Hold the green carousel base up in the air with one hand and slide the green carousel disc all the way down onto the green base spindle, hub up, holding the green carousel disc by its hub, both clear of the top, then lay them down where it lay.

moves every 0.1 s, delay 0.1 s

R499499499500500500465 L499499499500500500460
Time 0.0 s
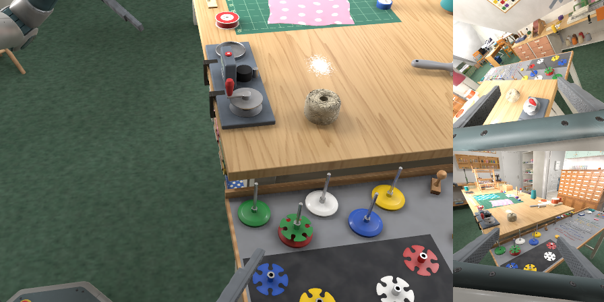C546 R526619311544528586586514451128e439660233 L463618481573536442432541440128e352651516

R498501503 L502501496500500501460
R497505508499500500500 L506504492501501502460
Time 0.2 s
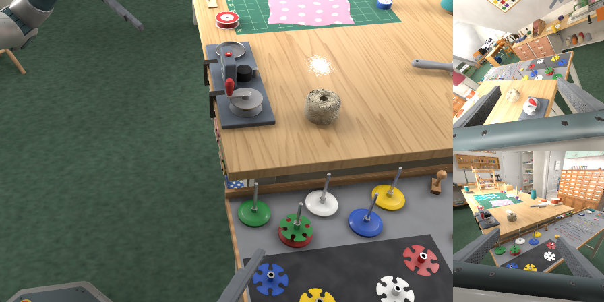C546 R526620311544528585586514451096e439660233 L463618481573536442432541440096e352651516

R496512517 L514510483502501503460
R495519527498500500500 L522515474503502505460
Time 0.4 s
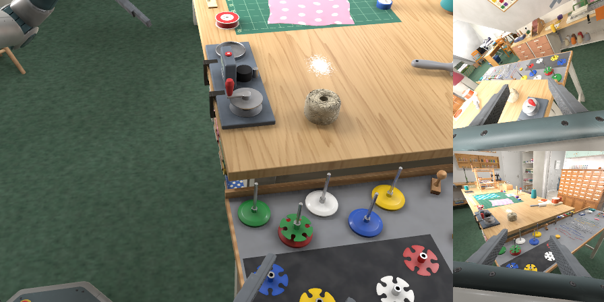C546 R525621314544529585586513451093e439661233 L466620478572538442431540440058e353649517

R493524534497499500500 L529520466504503507482
R492526537497499500500 L532521464504503508500
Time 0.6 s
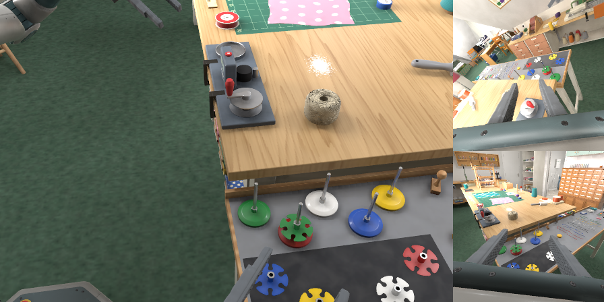C546 R524626320544530585586512451093e439663235 L471623473569542441428539443040e355644520

R492525536497499500500 L530521465504503508500
R493522531497500500500 L525518469504502507500
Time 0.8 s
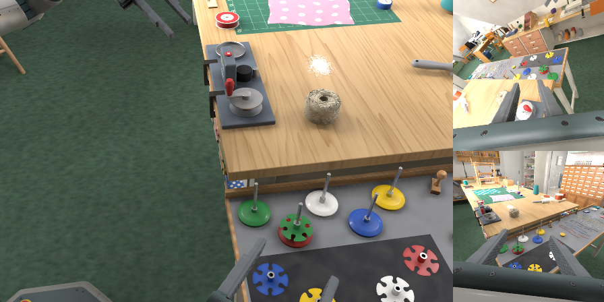C546 R523630326543532584587512451093e439666238 L477627466565547441425536445040e360635524

R493518526 L521516474503501505500e528474508
R494517524498500499500e502513515 L519514478503501505500e536503499
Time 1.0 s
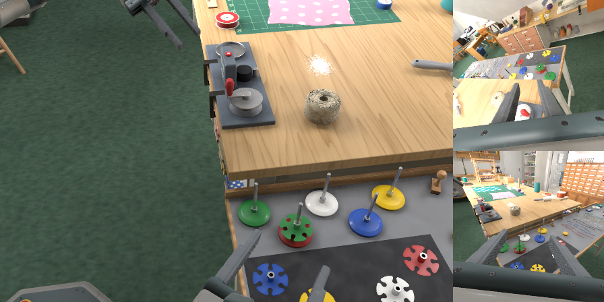C546 R522634331543533584587511451093e440668240 L481630462563551442423534447040e364628526

R494518526498499500500e503514518 L521515475503502505500e552532488
R494522532497499500500 L527518470503503506500e566541480
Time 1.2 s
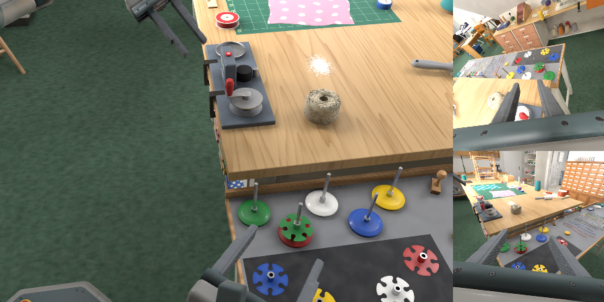C546 R521637336543534584587510451093e440670243 L484633458561554442421533448040e372632525

R493526536497499500500 L532521464504503507500e572537476
R492529540496500500500 L535522459505503509500
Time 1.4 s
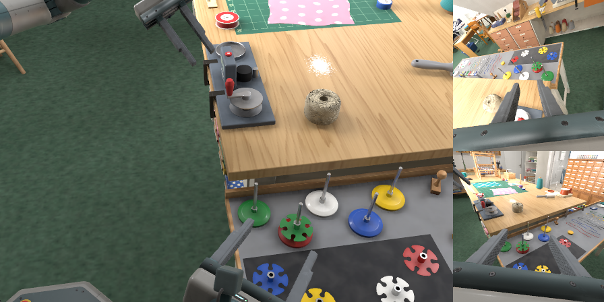C546 R520642342543536583587509452093e441673247 L490637452557558441418530451040e384639521

R491530541496500500500 L536523458505503509500
R490530543496500500500 L536523457505503509500
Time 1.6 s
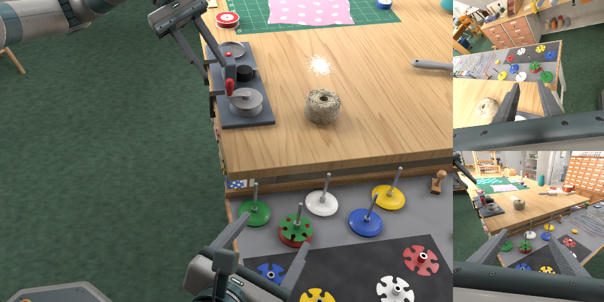C546 R519646348543538582587508451093e441675249 L495640446553562442416527452040e391642519

R490531543497499500500 L536525458505503509500
R491531543497499500500 L536525458506503509500
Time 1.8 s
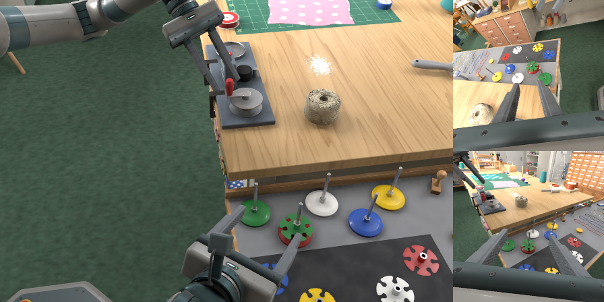C546 R517653358542540581587507451093e441679257 L504646437547567443413523456040e409645511

R491532542496499500500 L535526458506503509500
R492534540496500500500 L535527459505503509500
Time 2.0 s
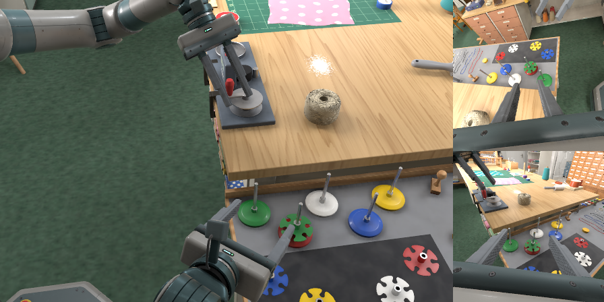C546 R516657363542541581587506452093e441681259 L509650432543571444412520458040e415646508

R492537538496500500500 L534529460505503509500
R492539536496500500500 L533532461505503509500
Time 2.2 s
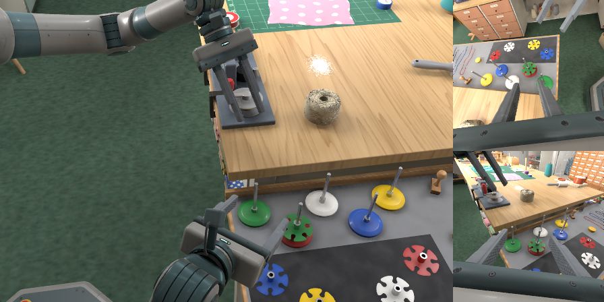C546 R515665372542544580587504451093e440686268 L517656423536576445409515461040e429647497

R492541534496499500500 L532535463505503509500
R492542532496499500500 L531538464505503509500
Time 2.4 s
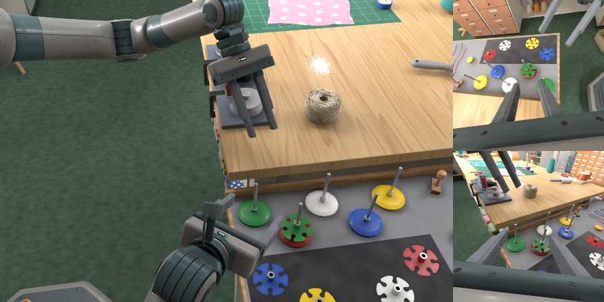C546 R514671377542545579587503452093e439687270 L521661418531579447408511463040e433647493

R493543531496499499500 L529538466505503509500
R493541529496500499500 L528538468505503508500
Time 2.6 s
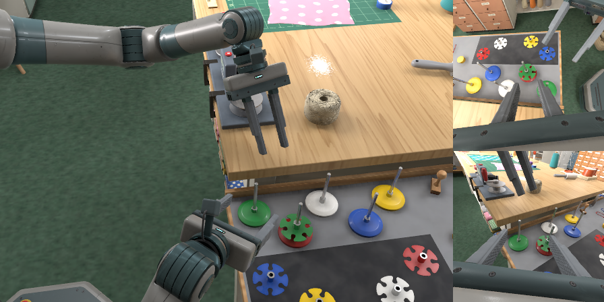C546 R513681384541547578588502452093e436691277 L528669410524583449406506466040e444647482

R494536525497500500500 L524533472505502507500
R495527519498500500500 L518525478504501505500
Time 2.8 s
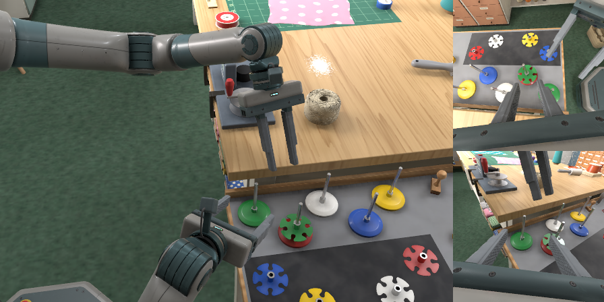C546 R512688389541549577588501452093e434694281 L533676404518585451405502468040e449647474

R496518512 L511516486
R498508506499500500500 L505508493501500501500
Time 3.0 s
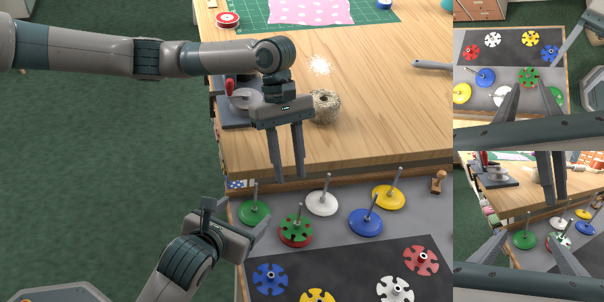C546 R511692392541549576588500452093e433695283 L536680401516586452405500468040e452646469

R498502503
hold
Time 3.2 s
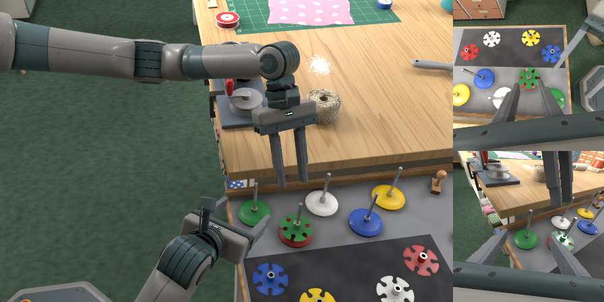C546 R511692393541550576588500452093e432695283 L536680401516587453405500468040e453646468

hold
hold
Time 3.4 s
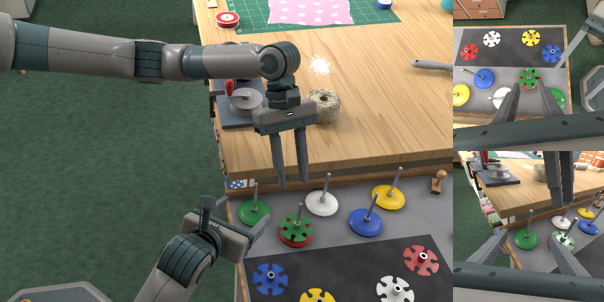C546 R511693393541550576588500452093e432695283 L537680401516587453405500468040e453646468

hold
hold
R499498499 L498498500
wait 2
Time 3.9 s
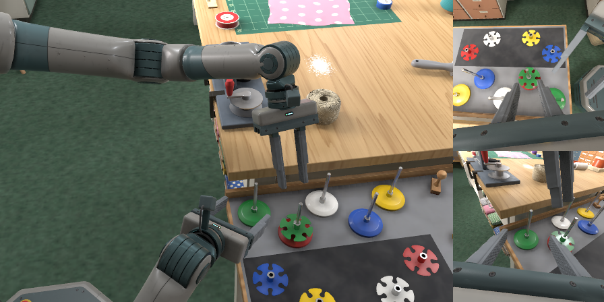C546 R511692393541550576588500452093e433695283 L536680401516587453405500468040e452646469

hold
L500505497
L502512493
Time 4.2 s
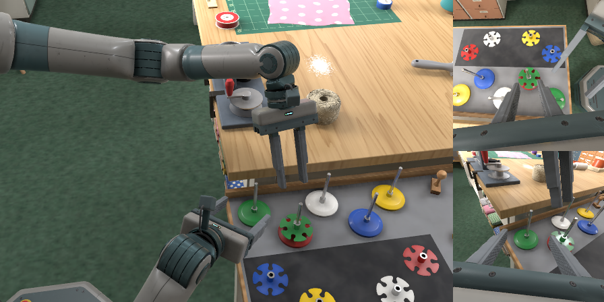C546 R511692392541550576588500452093e433695283 L536680401516587453405500468040e452646469

L504524486
L506533481
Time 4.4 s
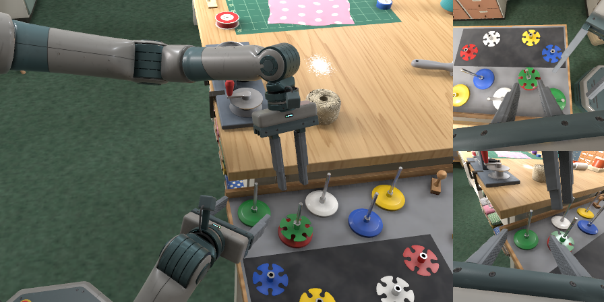C546 R511692393541550576588500452093e433695283 L537683400516587453405500468040e453648467

L506540477
L506541477
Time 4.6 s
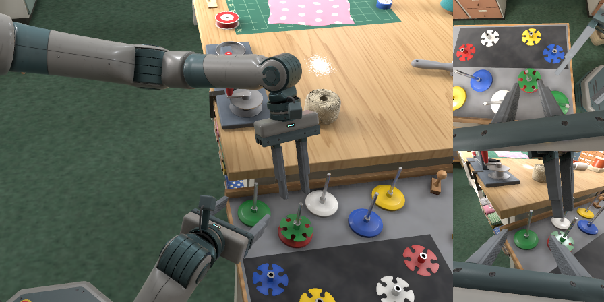C546 R511692392541550576588500452093e433695283 L538689396515587452405499468040e453651463

L505534481
L504526486
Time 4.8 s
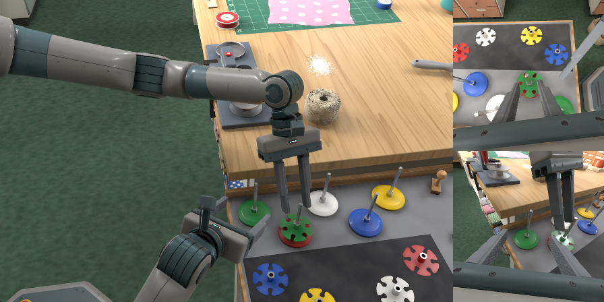C546 R511692392541550576588500452093e433695283 L540697392515587452405499468040e453654459

L503515491
L501509495
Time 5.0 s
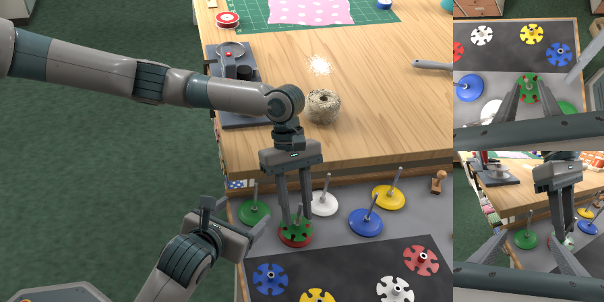C546 R511692392541550576588500452093e433695283 L541701390515587452405500468040e453655457

hold
hold
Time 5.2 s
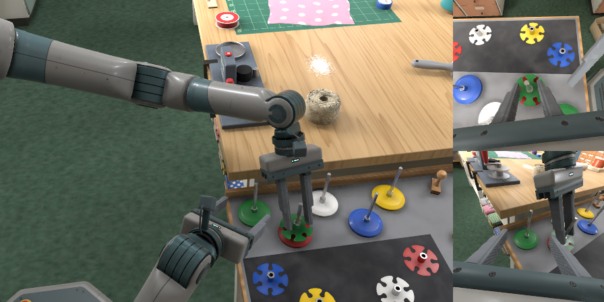C546 R511692392541550576588500452093e433695283 L541703389516587453405500468040e453655456

hold
L499499500500500500460
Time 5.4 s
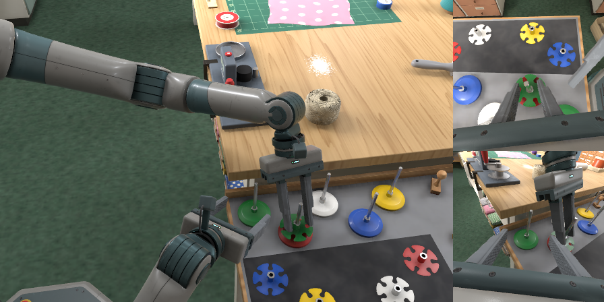C546 R511692392541550576588500452093e433695283 L541703389516587453405500468040e453655456

hold
hold
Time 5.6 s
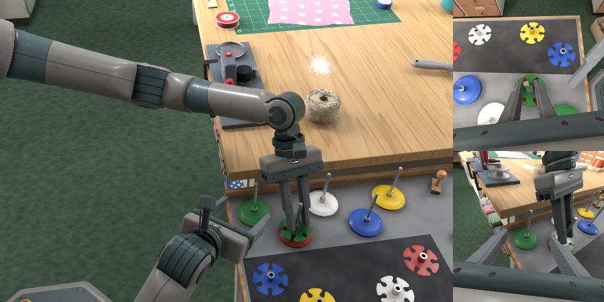C546 R511692392541550576588500452093e433695283 L541703389516587453405500468015e453655456

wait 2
L499496499
L499492499
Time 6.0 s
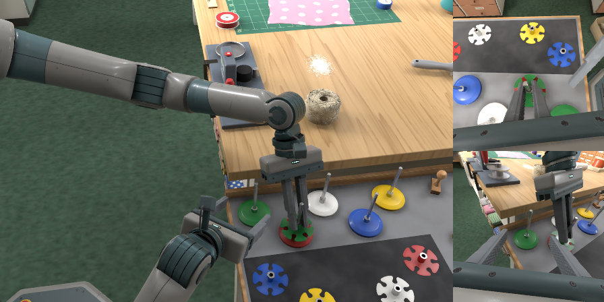C546 R511692392541550576588500452093e433695283 L541703389516587453405500468015e453655456

L499482500
L498472500e506486505
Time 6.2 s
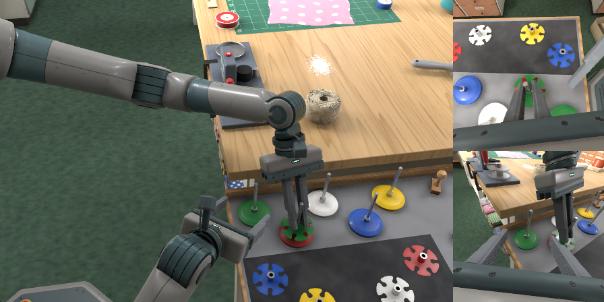C546 R511692392541550576588500452093e433695283 L541702389516587453405500468015e453655456

L498460500
L499451500
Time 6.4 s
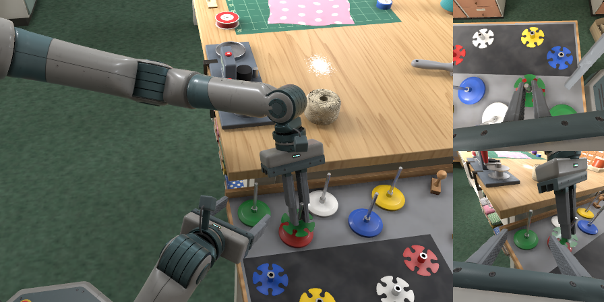C546 R511692392541550576588500452093e433695283 L541697389516587453405500468015e454653457

L499446500
L498443500
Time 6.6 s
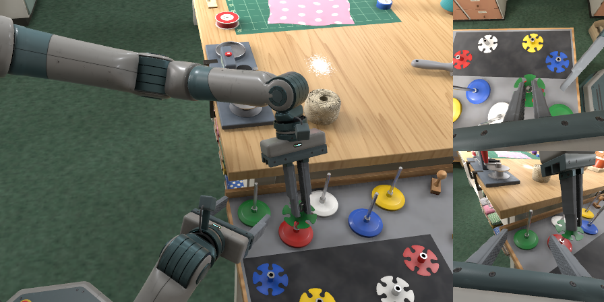C546 R511692392541550576588500452093e432695283 L541686389516587453405500468015e457647459

R499500501 L496444503
R500502503 L493448508
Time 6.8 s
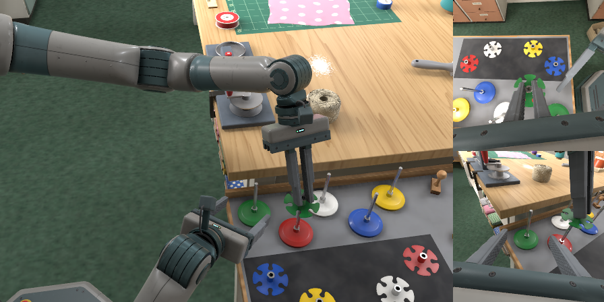C546 R511692392541550576588500452093e432695283 L541676389516587453405500468015e458643459

R503508508 L487455520
R506515514 L480462531
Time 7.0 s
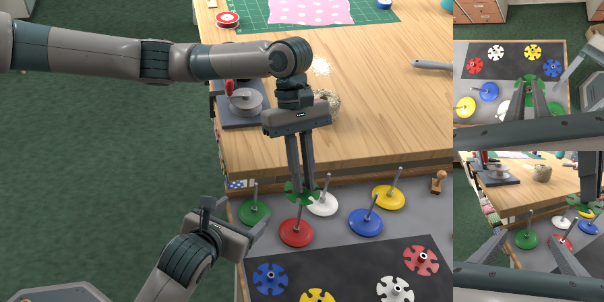C546 R511694393541550576588500452093e432695284 L539667391516587453405500468015e459640462

R509522520 L474470538e487491535
R510525524 L473476539
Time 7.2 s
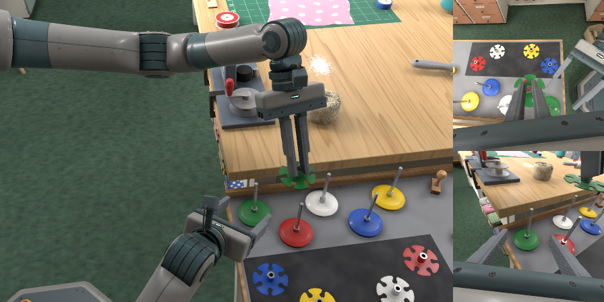C546 R513697397541550576588500453093e433696287 L535662398516587453405500468015e456638468

R510525522 L478484530
R508522519 L486490519
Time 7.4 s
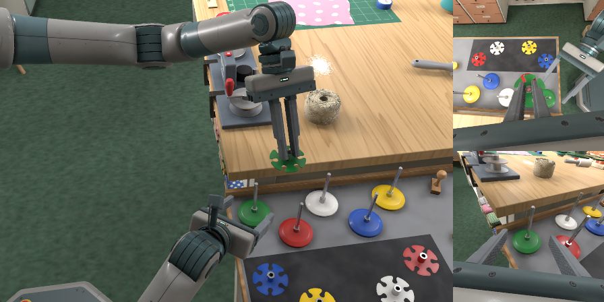C546 R515702401541550576588500453093e433696291 L531658405517586453405500468015e453637474

R507518513 L493496508
R505514509 L497498503
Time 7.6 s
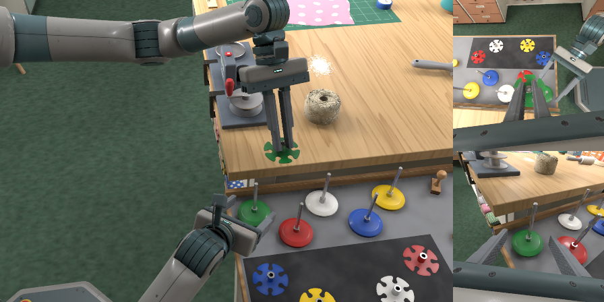C546 R516706404541550576588500453093e433696293 L529657407516586452405500468015e453637476

R503509506
R502505504
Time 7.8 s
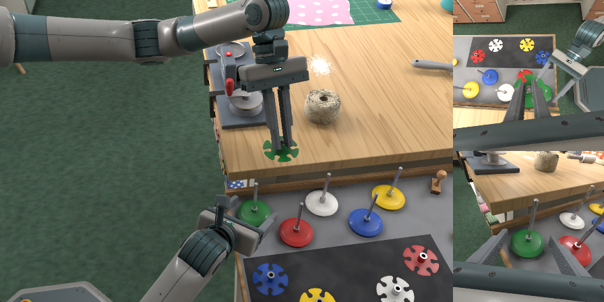C546 R517708405541550576588500453093e433696294 L529657407516587452405500468015e452637476

R501502502
hold
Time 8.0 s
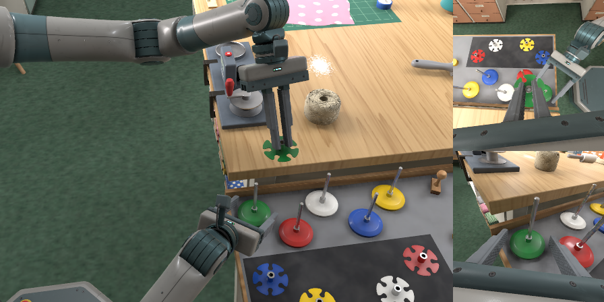C546 R518709406541550576588500453093e433696295 L529657407516587452405500468015e452637476

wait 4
L499499498
hold
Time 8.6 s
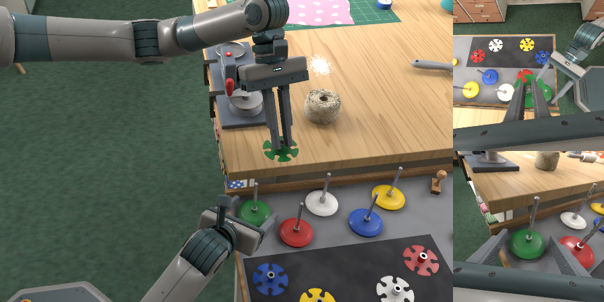C546 R518709406541550576588500452093e433696295 L529657407516587452405500468015e452637476

hold
hold
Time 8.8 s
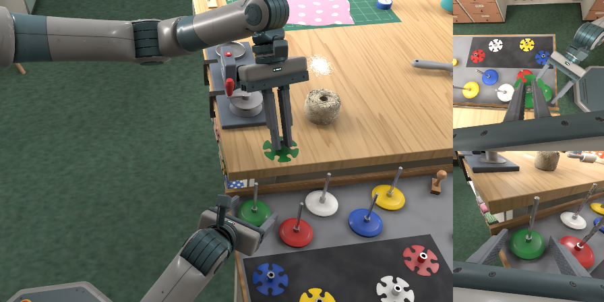C546 R518709406541550576588500452093e433696295 L529657406516587452405500468015e452637476

hold
R499500500
R499502499
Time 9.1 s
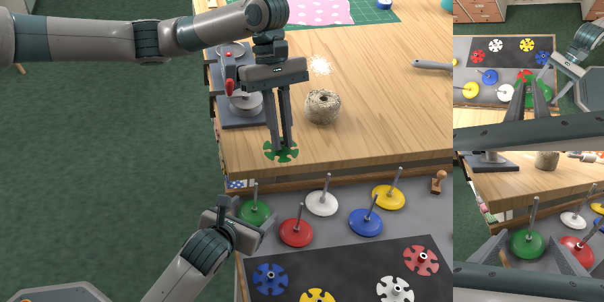C546 R518709406541550576588500452093e433696295 L529657406516587452405500468015e452637476

R499503499
R499504499
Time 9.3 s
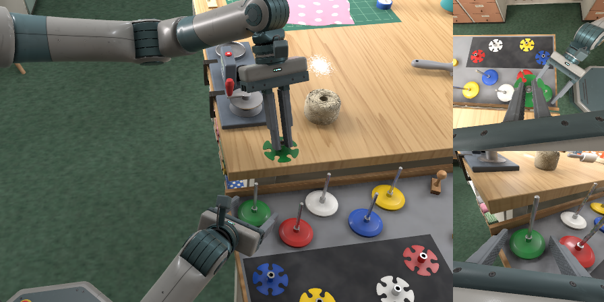C546 R518710406541550576588500452093e433697295 L529657406516587452405500468015e452637476

R499504500
R499505500
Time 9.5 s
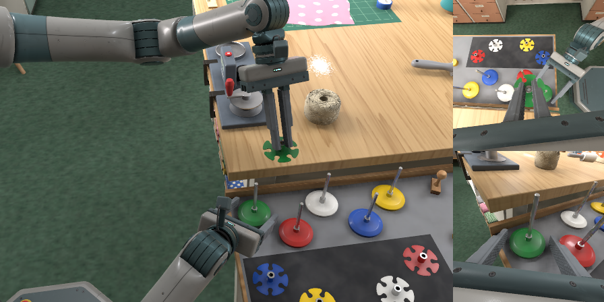C546 R518710406541550576588500452093e433697295 L529657406516587453405500468015e452637476

R499499500
hold
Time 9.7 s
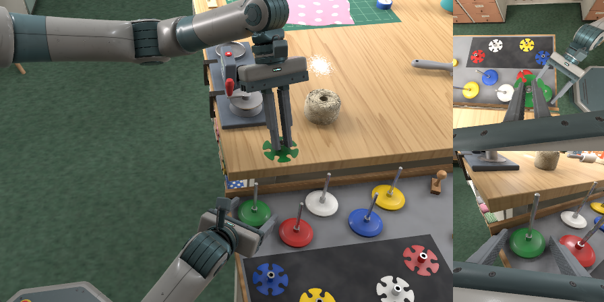C546 R518710406541549576588500452093e433697295 L529657406516587453405500468015e452637476

hold
hold
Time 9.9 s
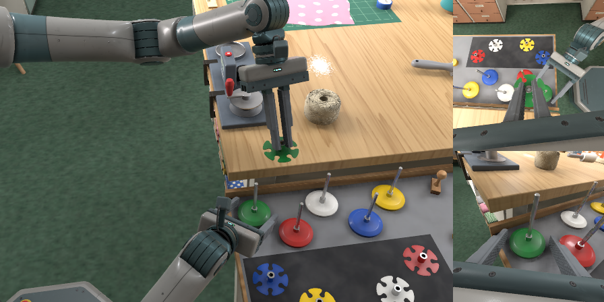C546 R518710406541550576588500452093e433697295 L529657406516587452405500468015e452637476

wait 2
R499499500500500500460
R499499500500500500460
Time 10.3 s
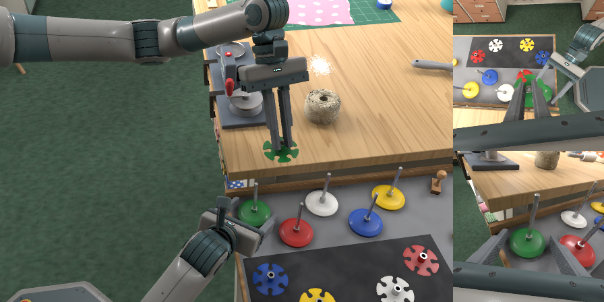C546 R518710406541550576588500452093e433697295 L529657406516587453405500468015e452637476

R499499500500500500460
R499499500500500500490
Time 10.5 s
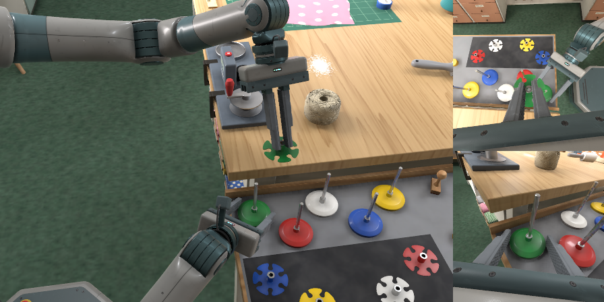C546 R518710406541550576588500452080e433697295 L529657406516587452405500468015e452637476

R499498500500500500490
R499494500500500500490
R499489500
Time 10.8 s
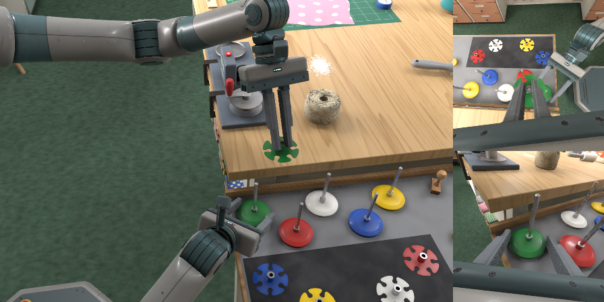C546 R518710406541550576588500452080e433697295 L529658406516587453405500468015e452637476

R499478499
R499469499
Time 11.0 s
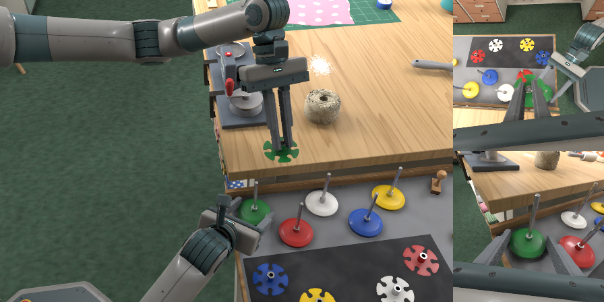C546 R518707406541551576588500452080e434696295 L529658407516587452405500468015e452637476

R499462499
R499462500
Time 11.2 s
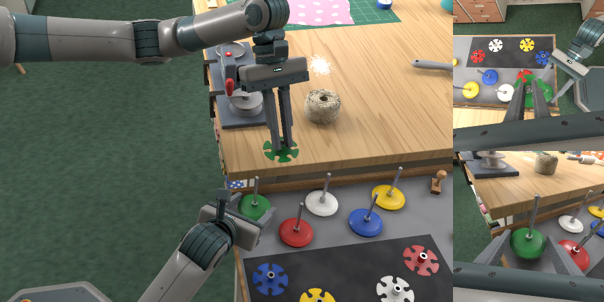C546 R518703406541551576588500452080e434696295 L529657406516587452405500468015e452637476

R499466500
R499472499
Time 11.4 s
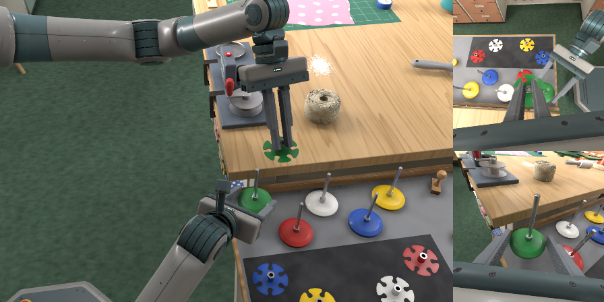C546 R518695406541551576588500452080e438694296 L529657406516587452405500468015e452637476

R499479499
R499486499
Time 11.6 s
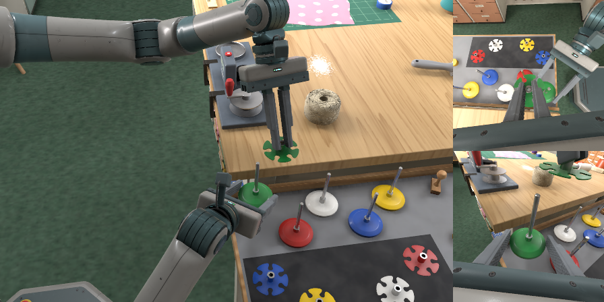C546 R518692406541551576588500452080e439694296 L529657407516587452405500468015e452637476

hold
R499495500
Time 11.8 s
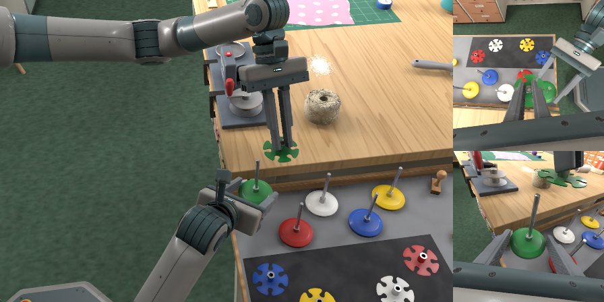C546 R518690406541551576588500452080e440693297 L529657406516587452405500468015e452637476

R499497500501500499500
hold
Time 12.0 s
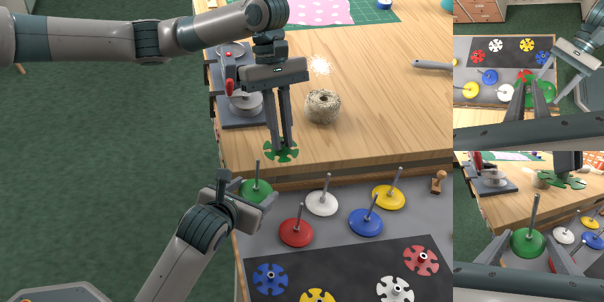C546 R518690406541550576588500452080e440693297 L529657406516587452405500468015e452637476

hold
hold
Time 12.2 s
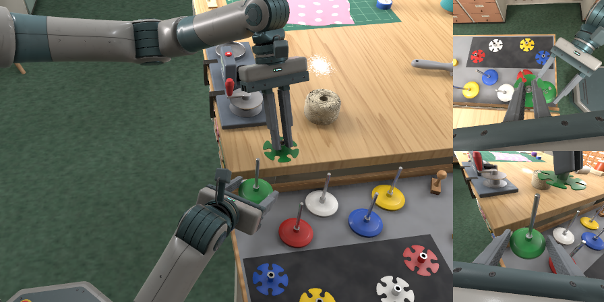C546 R518690406541550576588500452080e440693297 L529657406516587452405500468015e452637476

L495499498
L490499496
L482499494
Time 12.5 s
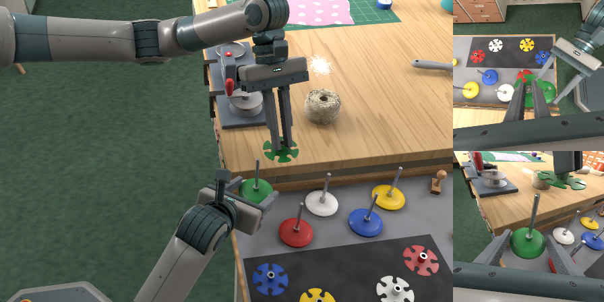C546 R518690406541550576588500452080e440693297 L528658406516587453405500468015e452638476

L476500492
L473501492
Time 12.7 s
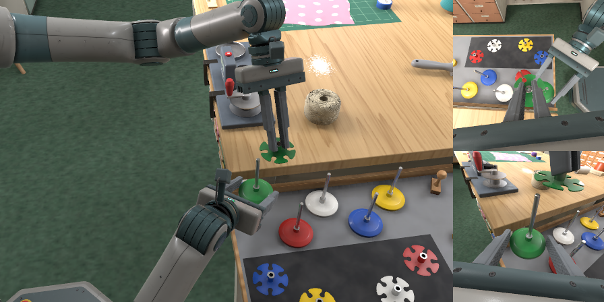C546 R518690406541550576588500452080e440693297 L525658405516587453405500468015e451639477

L475502492
L481502494
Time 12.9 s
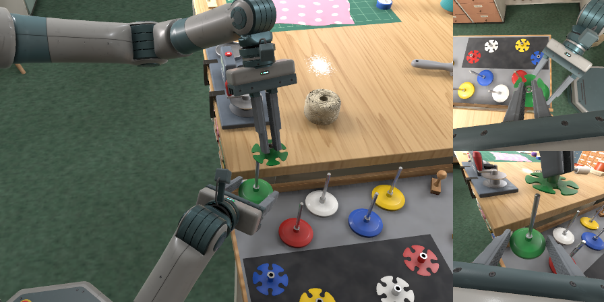C546 R518690406541550576588500452080e440693297 L521658404516587453405500468015e449641479

L489502496
L494501497
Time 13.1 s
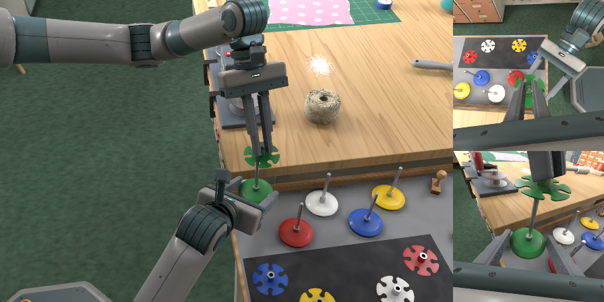C546 R518690406541550576588500452080e440693297 L518659403516587453405500468015e448642479

hold
hold
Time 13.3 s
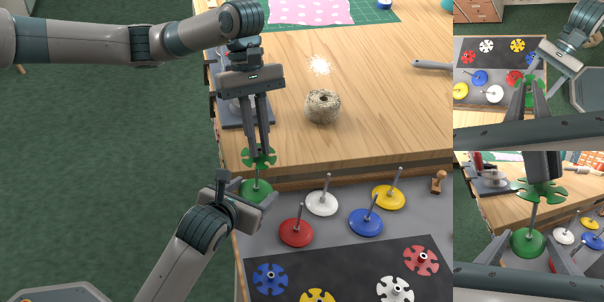C546 R518690406541550576588500452080e440693297 L517659403516587452405500468015e448642479

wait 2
L499500500
L500502500
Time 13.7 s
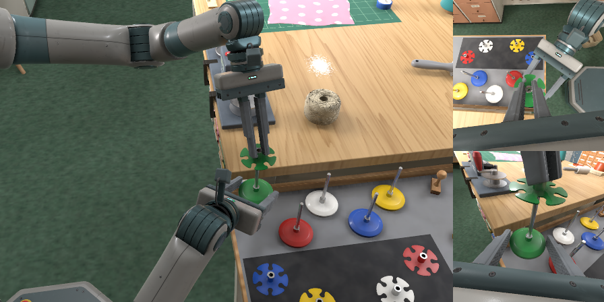C546 R518690406541550576588500452080e440693297 L517659403516587452405500468015e448642479

L500504500
L499505499
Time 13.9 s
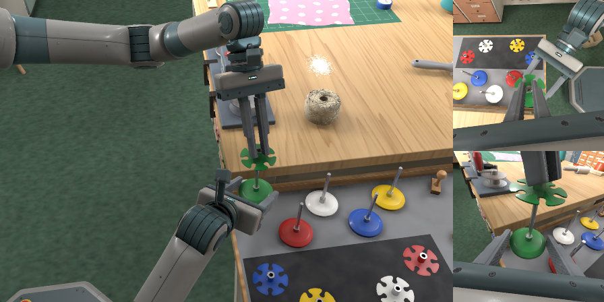C546 R518690406541550576588500452080e440693297 L517660403516587452405500468015e448643479

L499505499
L498504499
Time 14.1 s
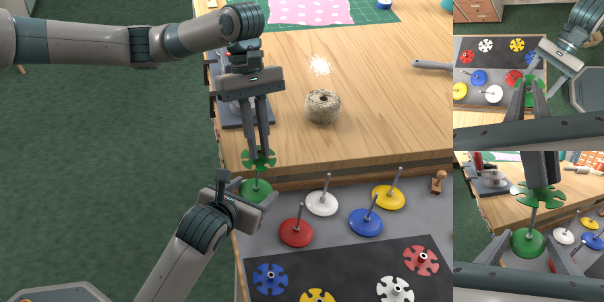C546 R518690406541550576588500452080e440693297 L517661403516587452405500468015e447644479

L499504499
L499504499
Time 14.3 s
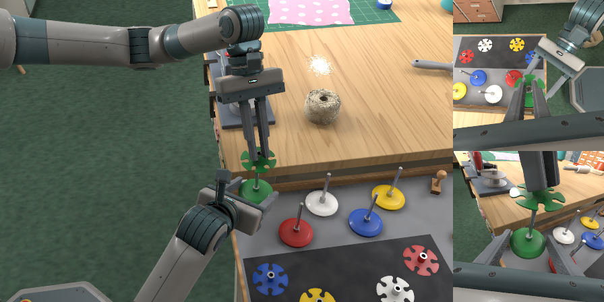C546 R518690406541550576588500452080e440693297 L517662403516587452405500468015e447644479

L499502499
hold
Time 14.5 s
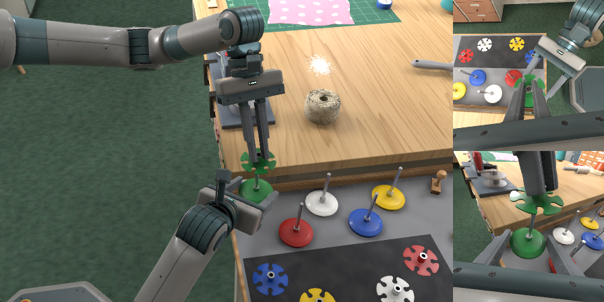C546 R518690406541550576588500452080e440693297 L517663403516587452405500468015e447644479

hold
hold
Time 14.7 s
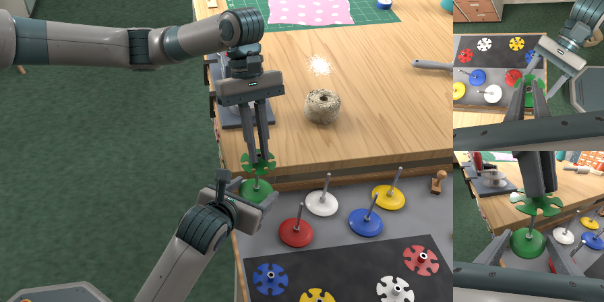C546 R518690406541550576588500452080e440693297 L517663403516587453405500468015e447645479

L499503499
L499508499
L499516499
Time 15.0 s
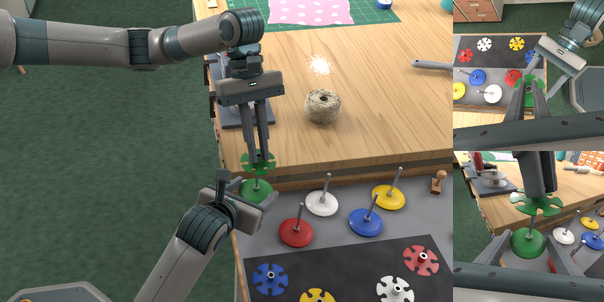C546 R518690406541550576588500452080e440693297 L517664403516587453405500468015e446645479

L499522499
L499528500
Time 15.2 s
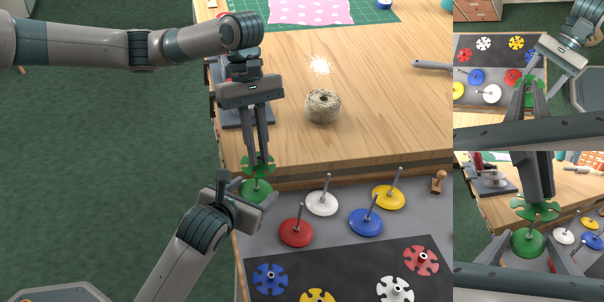C546 R518690406541550576588500452080e440693297 L517667403516587453405499468015e445647479

L499531500
L498531500
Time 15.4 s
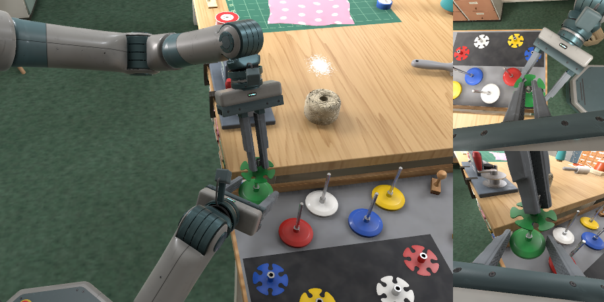C546 R518690406541550576588500452080e440693297 L517672403516587452405500468015e443650479

L499528499
L499522499
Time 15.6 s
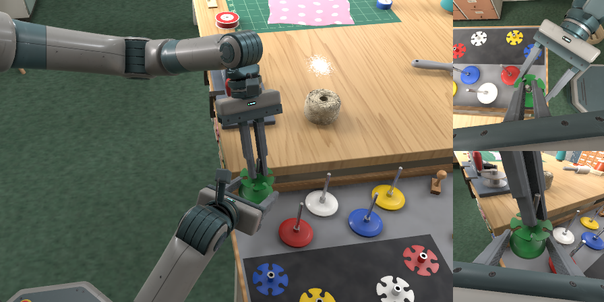C546 R518690406541550576588500452080e440693297 L517677403516587452405500468015e442652479

L499515499
L499509499
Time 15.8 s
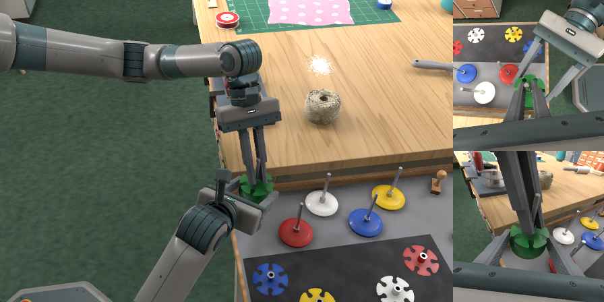C546 R518690406541550576588500452080e440693297 L517682403516587452405499468015e441655479

L499504499
hold
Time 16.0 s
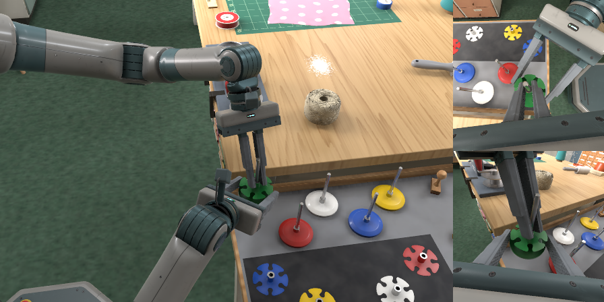C546 R518690406541550576588500452080e440693297 L517683403516587452405500468015e441655479

hold
L499500499500500500517
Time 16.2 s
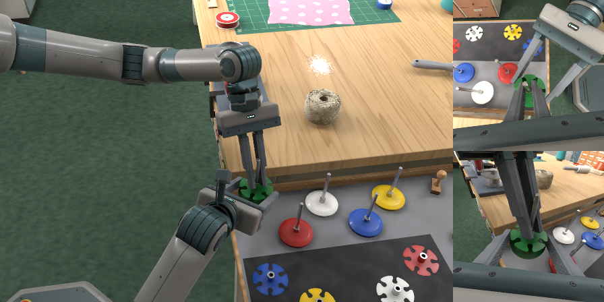C546 R518690406541550576588500452080e440693297 L517684403516587452405500468015e440655479

hold
L498500499
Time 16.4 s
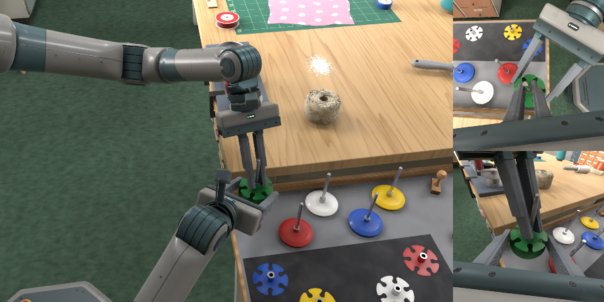C546 R518690406541550576588500452080e440693297 L517684403516587452405500468029e440655479

hold
L498498500
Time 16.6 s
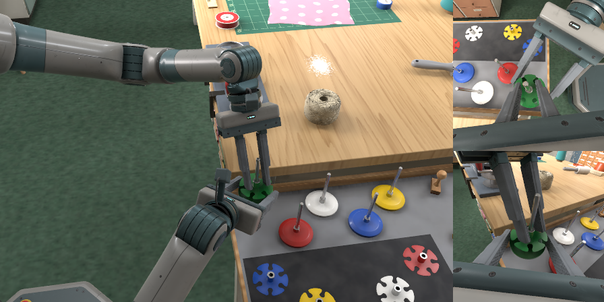C546 R518690406541550576588500452080e440693297 L517684403516586452405499468032e440655479

L498491503
R499499499 L496483508
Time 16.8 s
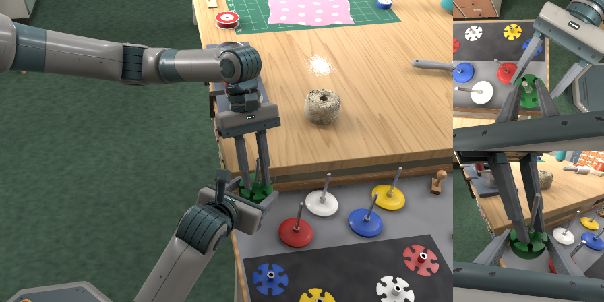C546 R518690406541550576588500452080e440693297 L517684403516586452405499468032e440655479

R499503499 L494469516
R498509499 L491457523
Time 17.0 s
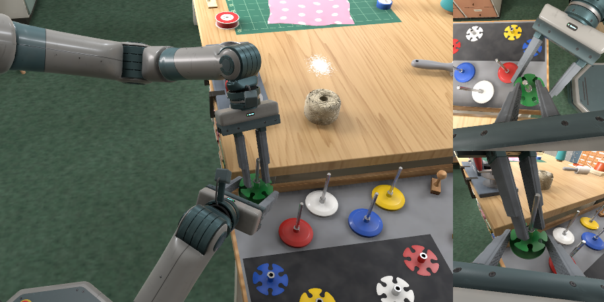C546 R518690406541550576588500452080e439693297 L517681404516586452405500468032e440653481

R498520499 L490447527
R498529499 L489445529e502469521
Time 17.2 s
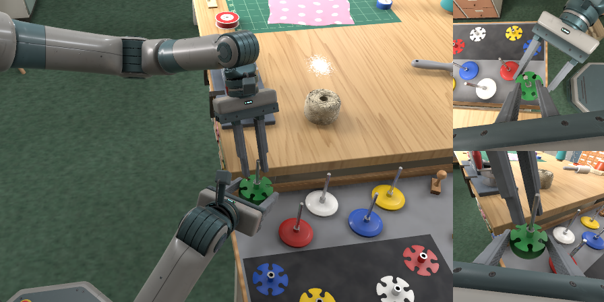C546 R518692406541550576588500452080e438694296 L515673409516586452405500468032e440649484

R499535499 L491451525
R499534499 L492461520
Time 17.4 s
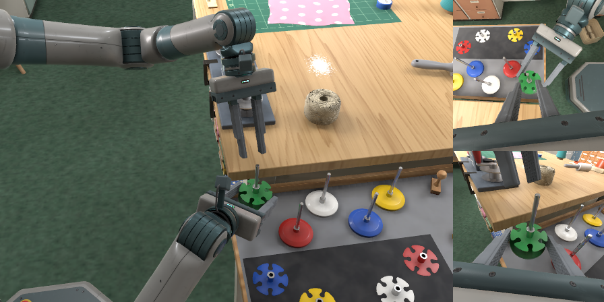C546 R518699406541550576588500452080e436695296 L513663414516586452405500468032e440643488

R499528498 L494475512
R498521498 L497486506
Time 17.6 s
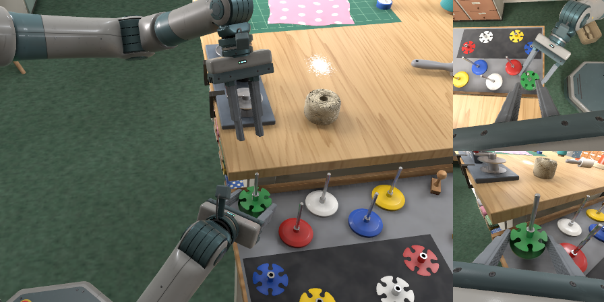C546 R518703406541550576588500452080e435696295 L512658417516586452405500468032e440642489

R499512498 L498494501
R499506499
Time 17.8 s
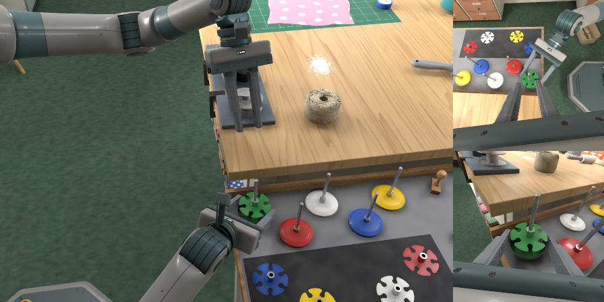C546 R518708406541550576588500452080e433697295 L512655419516586452405500468032e440640490

hold
hold
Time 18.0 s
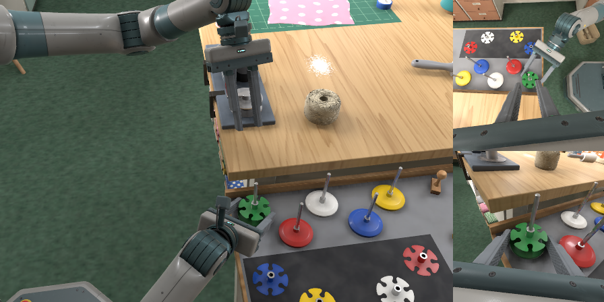C546 R518710406541550576588500452080e433697295 L512655419516586452405500468032e440640490

R499500499500500500514
hold
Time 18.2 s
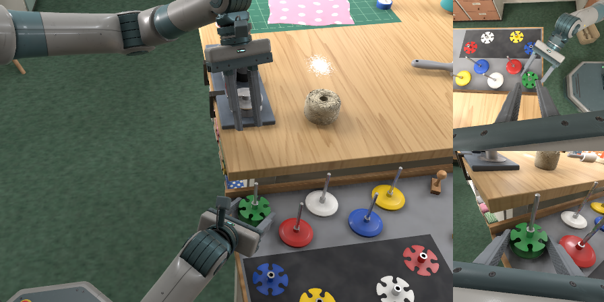C546 R518710406541550576588500452084e433697295 L512655419516586452405500468032e440640490

R499500499
hold
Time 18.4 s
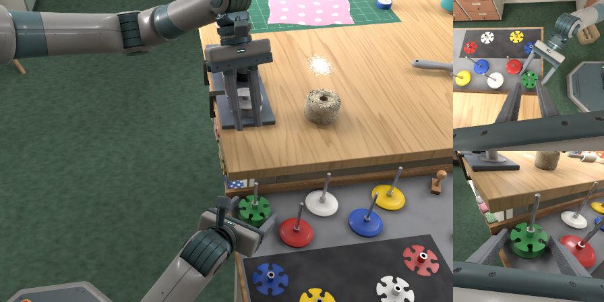C546 R518710406541550576588500452094e433697295 L512655419516586452405500468032e440640490

R499499499
R498497497
R496493495
R493486489
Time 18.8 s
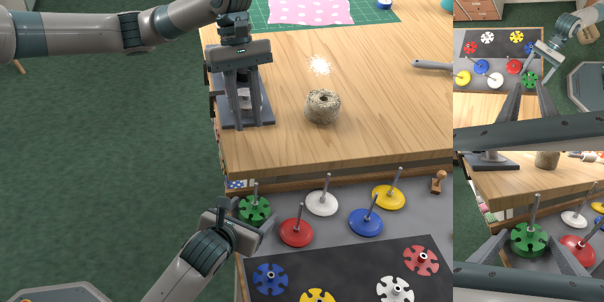C546 R517709406541550576588500452094e433697294 L512655419516586452405499468032e440640490

R490478482
R486471474
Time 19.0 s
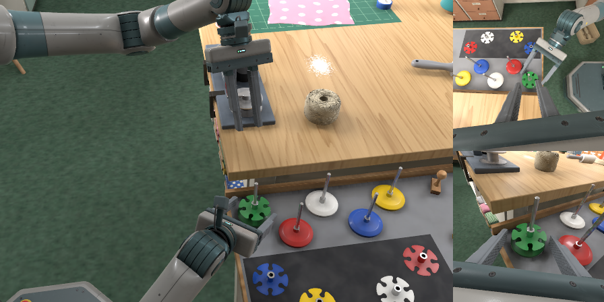C546 R516706403541550576588500452094e432697292 L512655419516586452405499468032e440640490

R483465470
R482463467
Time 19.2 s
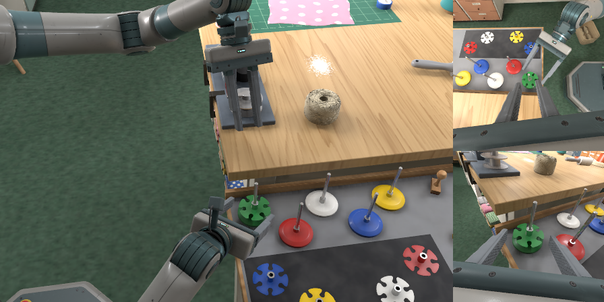C546 R513700398542550576588500452094e431696287 L512655419516586452405499468032e440640490

R482464469
R485471475
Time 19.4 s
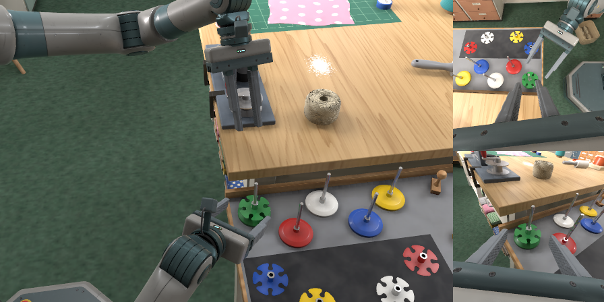C546 R510694392542550576588500452094e431696282 L512655419516586452405499468032e440640490

R489480482
R494489491
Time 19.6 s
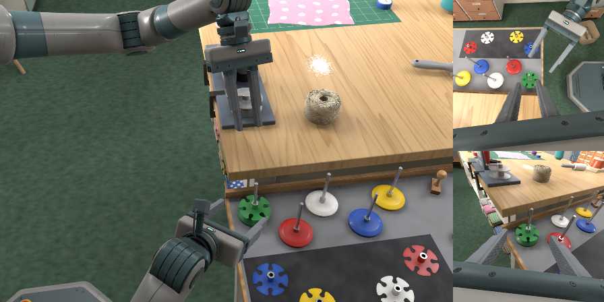C546 R508690388542550576588500452094e431695279 L512655418516586452405500468032e440640490

L499499500
R499497499
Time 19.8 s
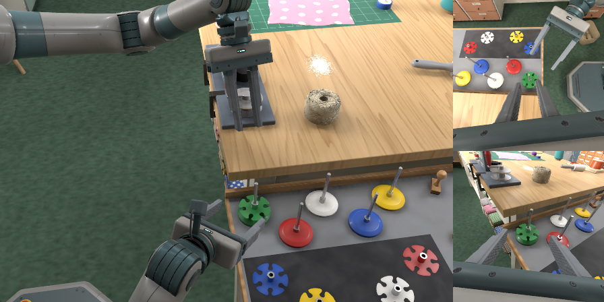C546 R507689388541550576588500452094e431695278 L512655419516586452405500468032e440640490

hold
hold
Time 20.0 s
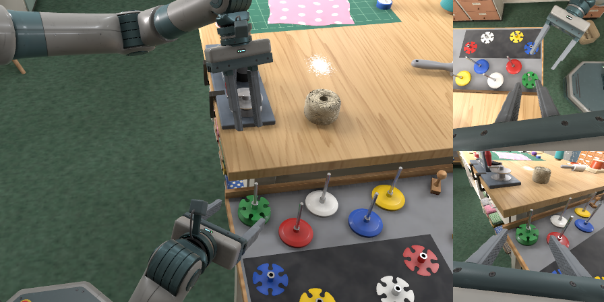C546 R508689388541550576588500452094e431694278 L512655419516586452405499468032e440640490

hold
hold
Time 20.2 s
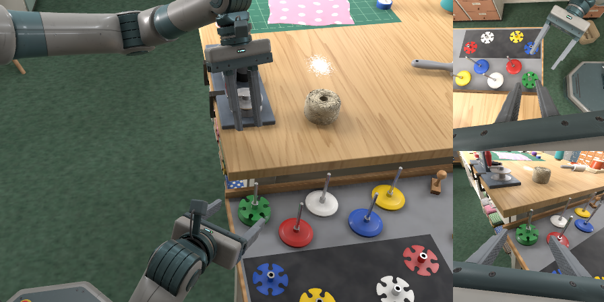C546 R508689387541550576588500452094e431694278 L512655419516586452405500468032e440640490

hold
hold
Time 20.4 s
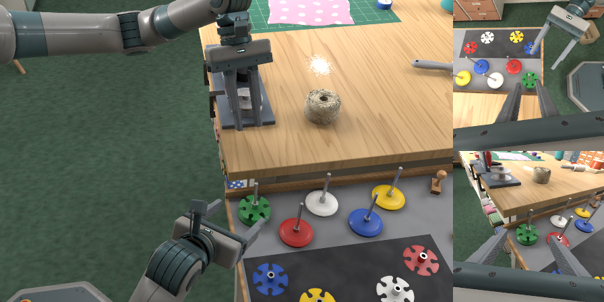C546 R508689388541550576588500452094e431694278 L512655419516586452405500468032e440640490

hold
hold
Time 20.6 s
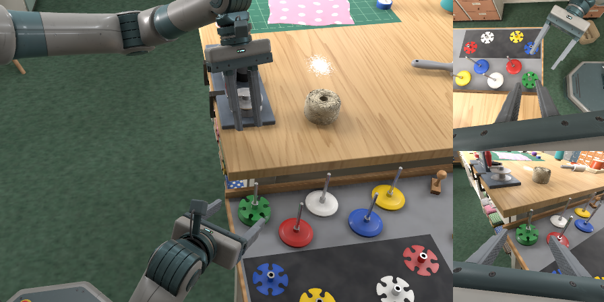C546 R508689388541550576588500452094e431694278 L512655419516586452405500468032e440640490

done
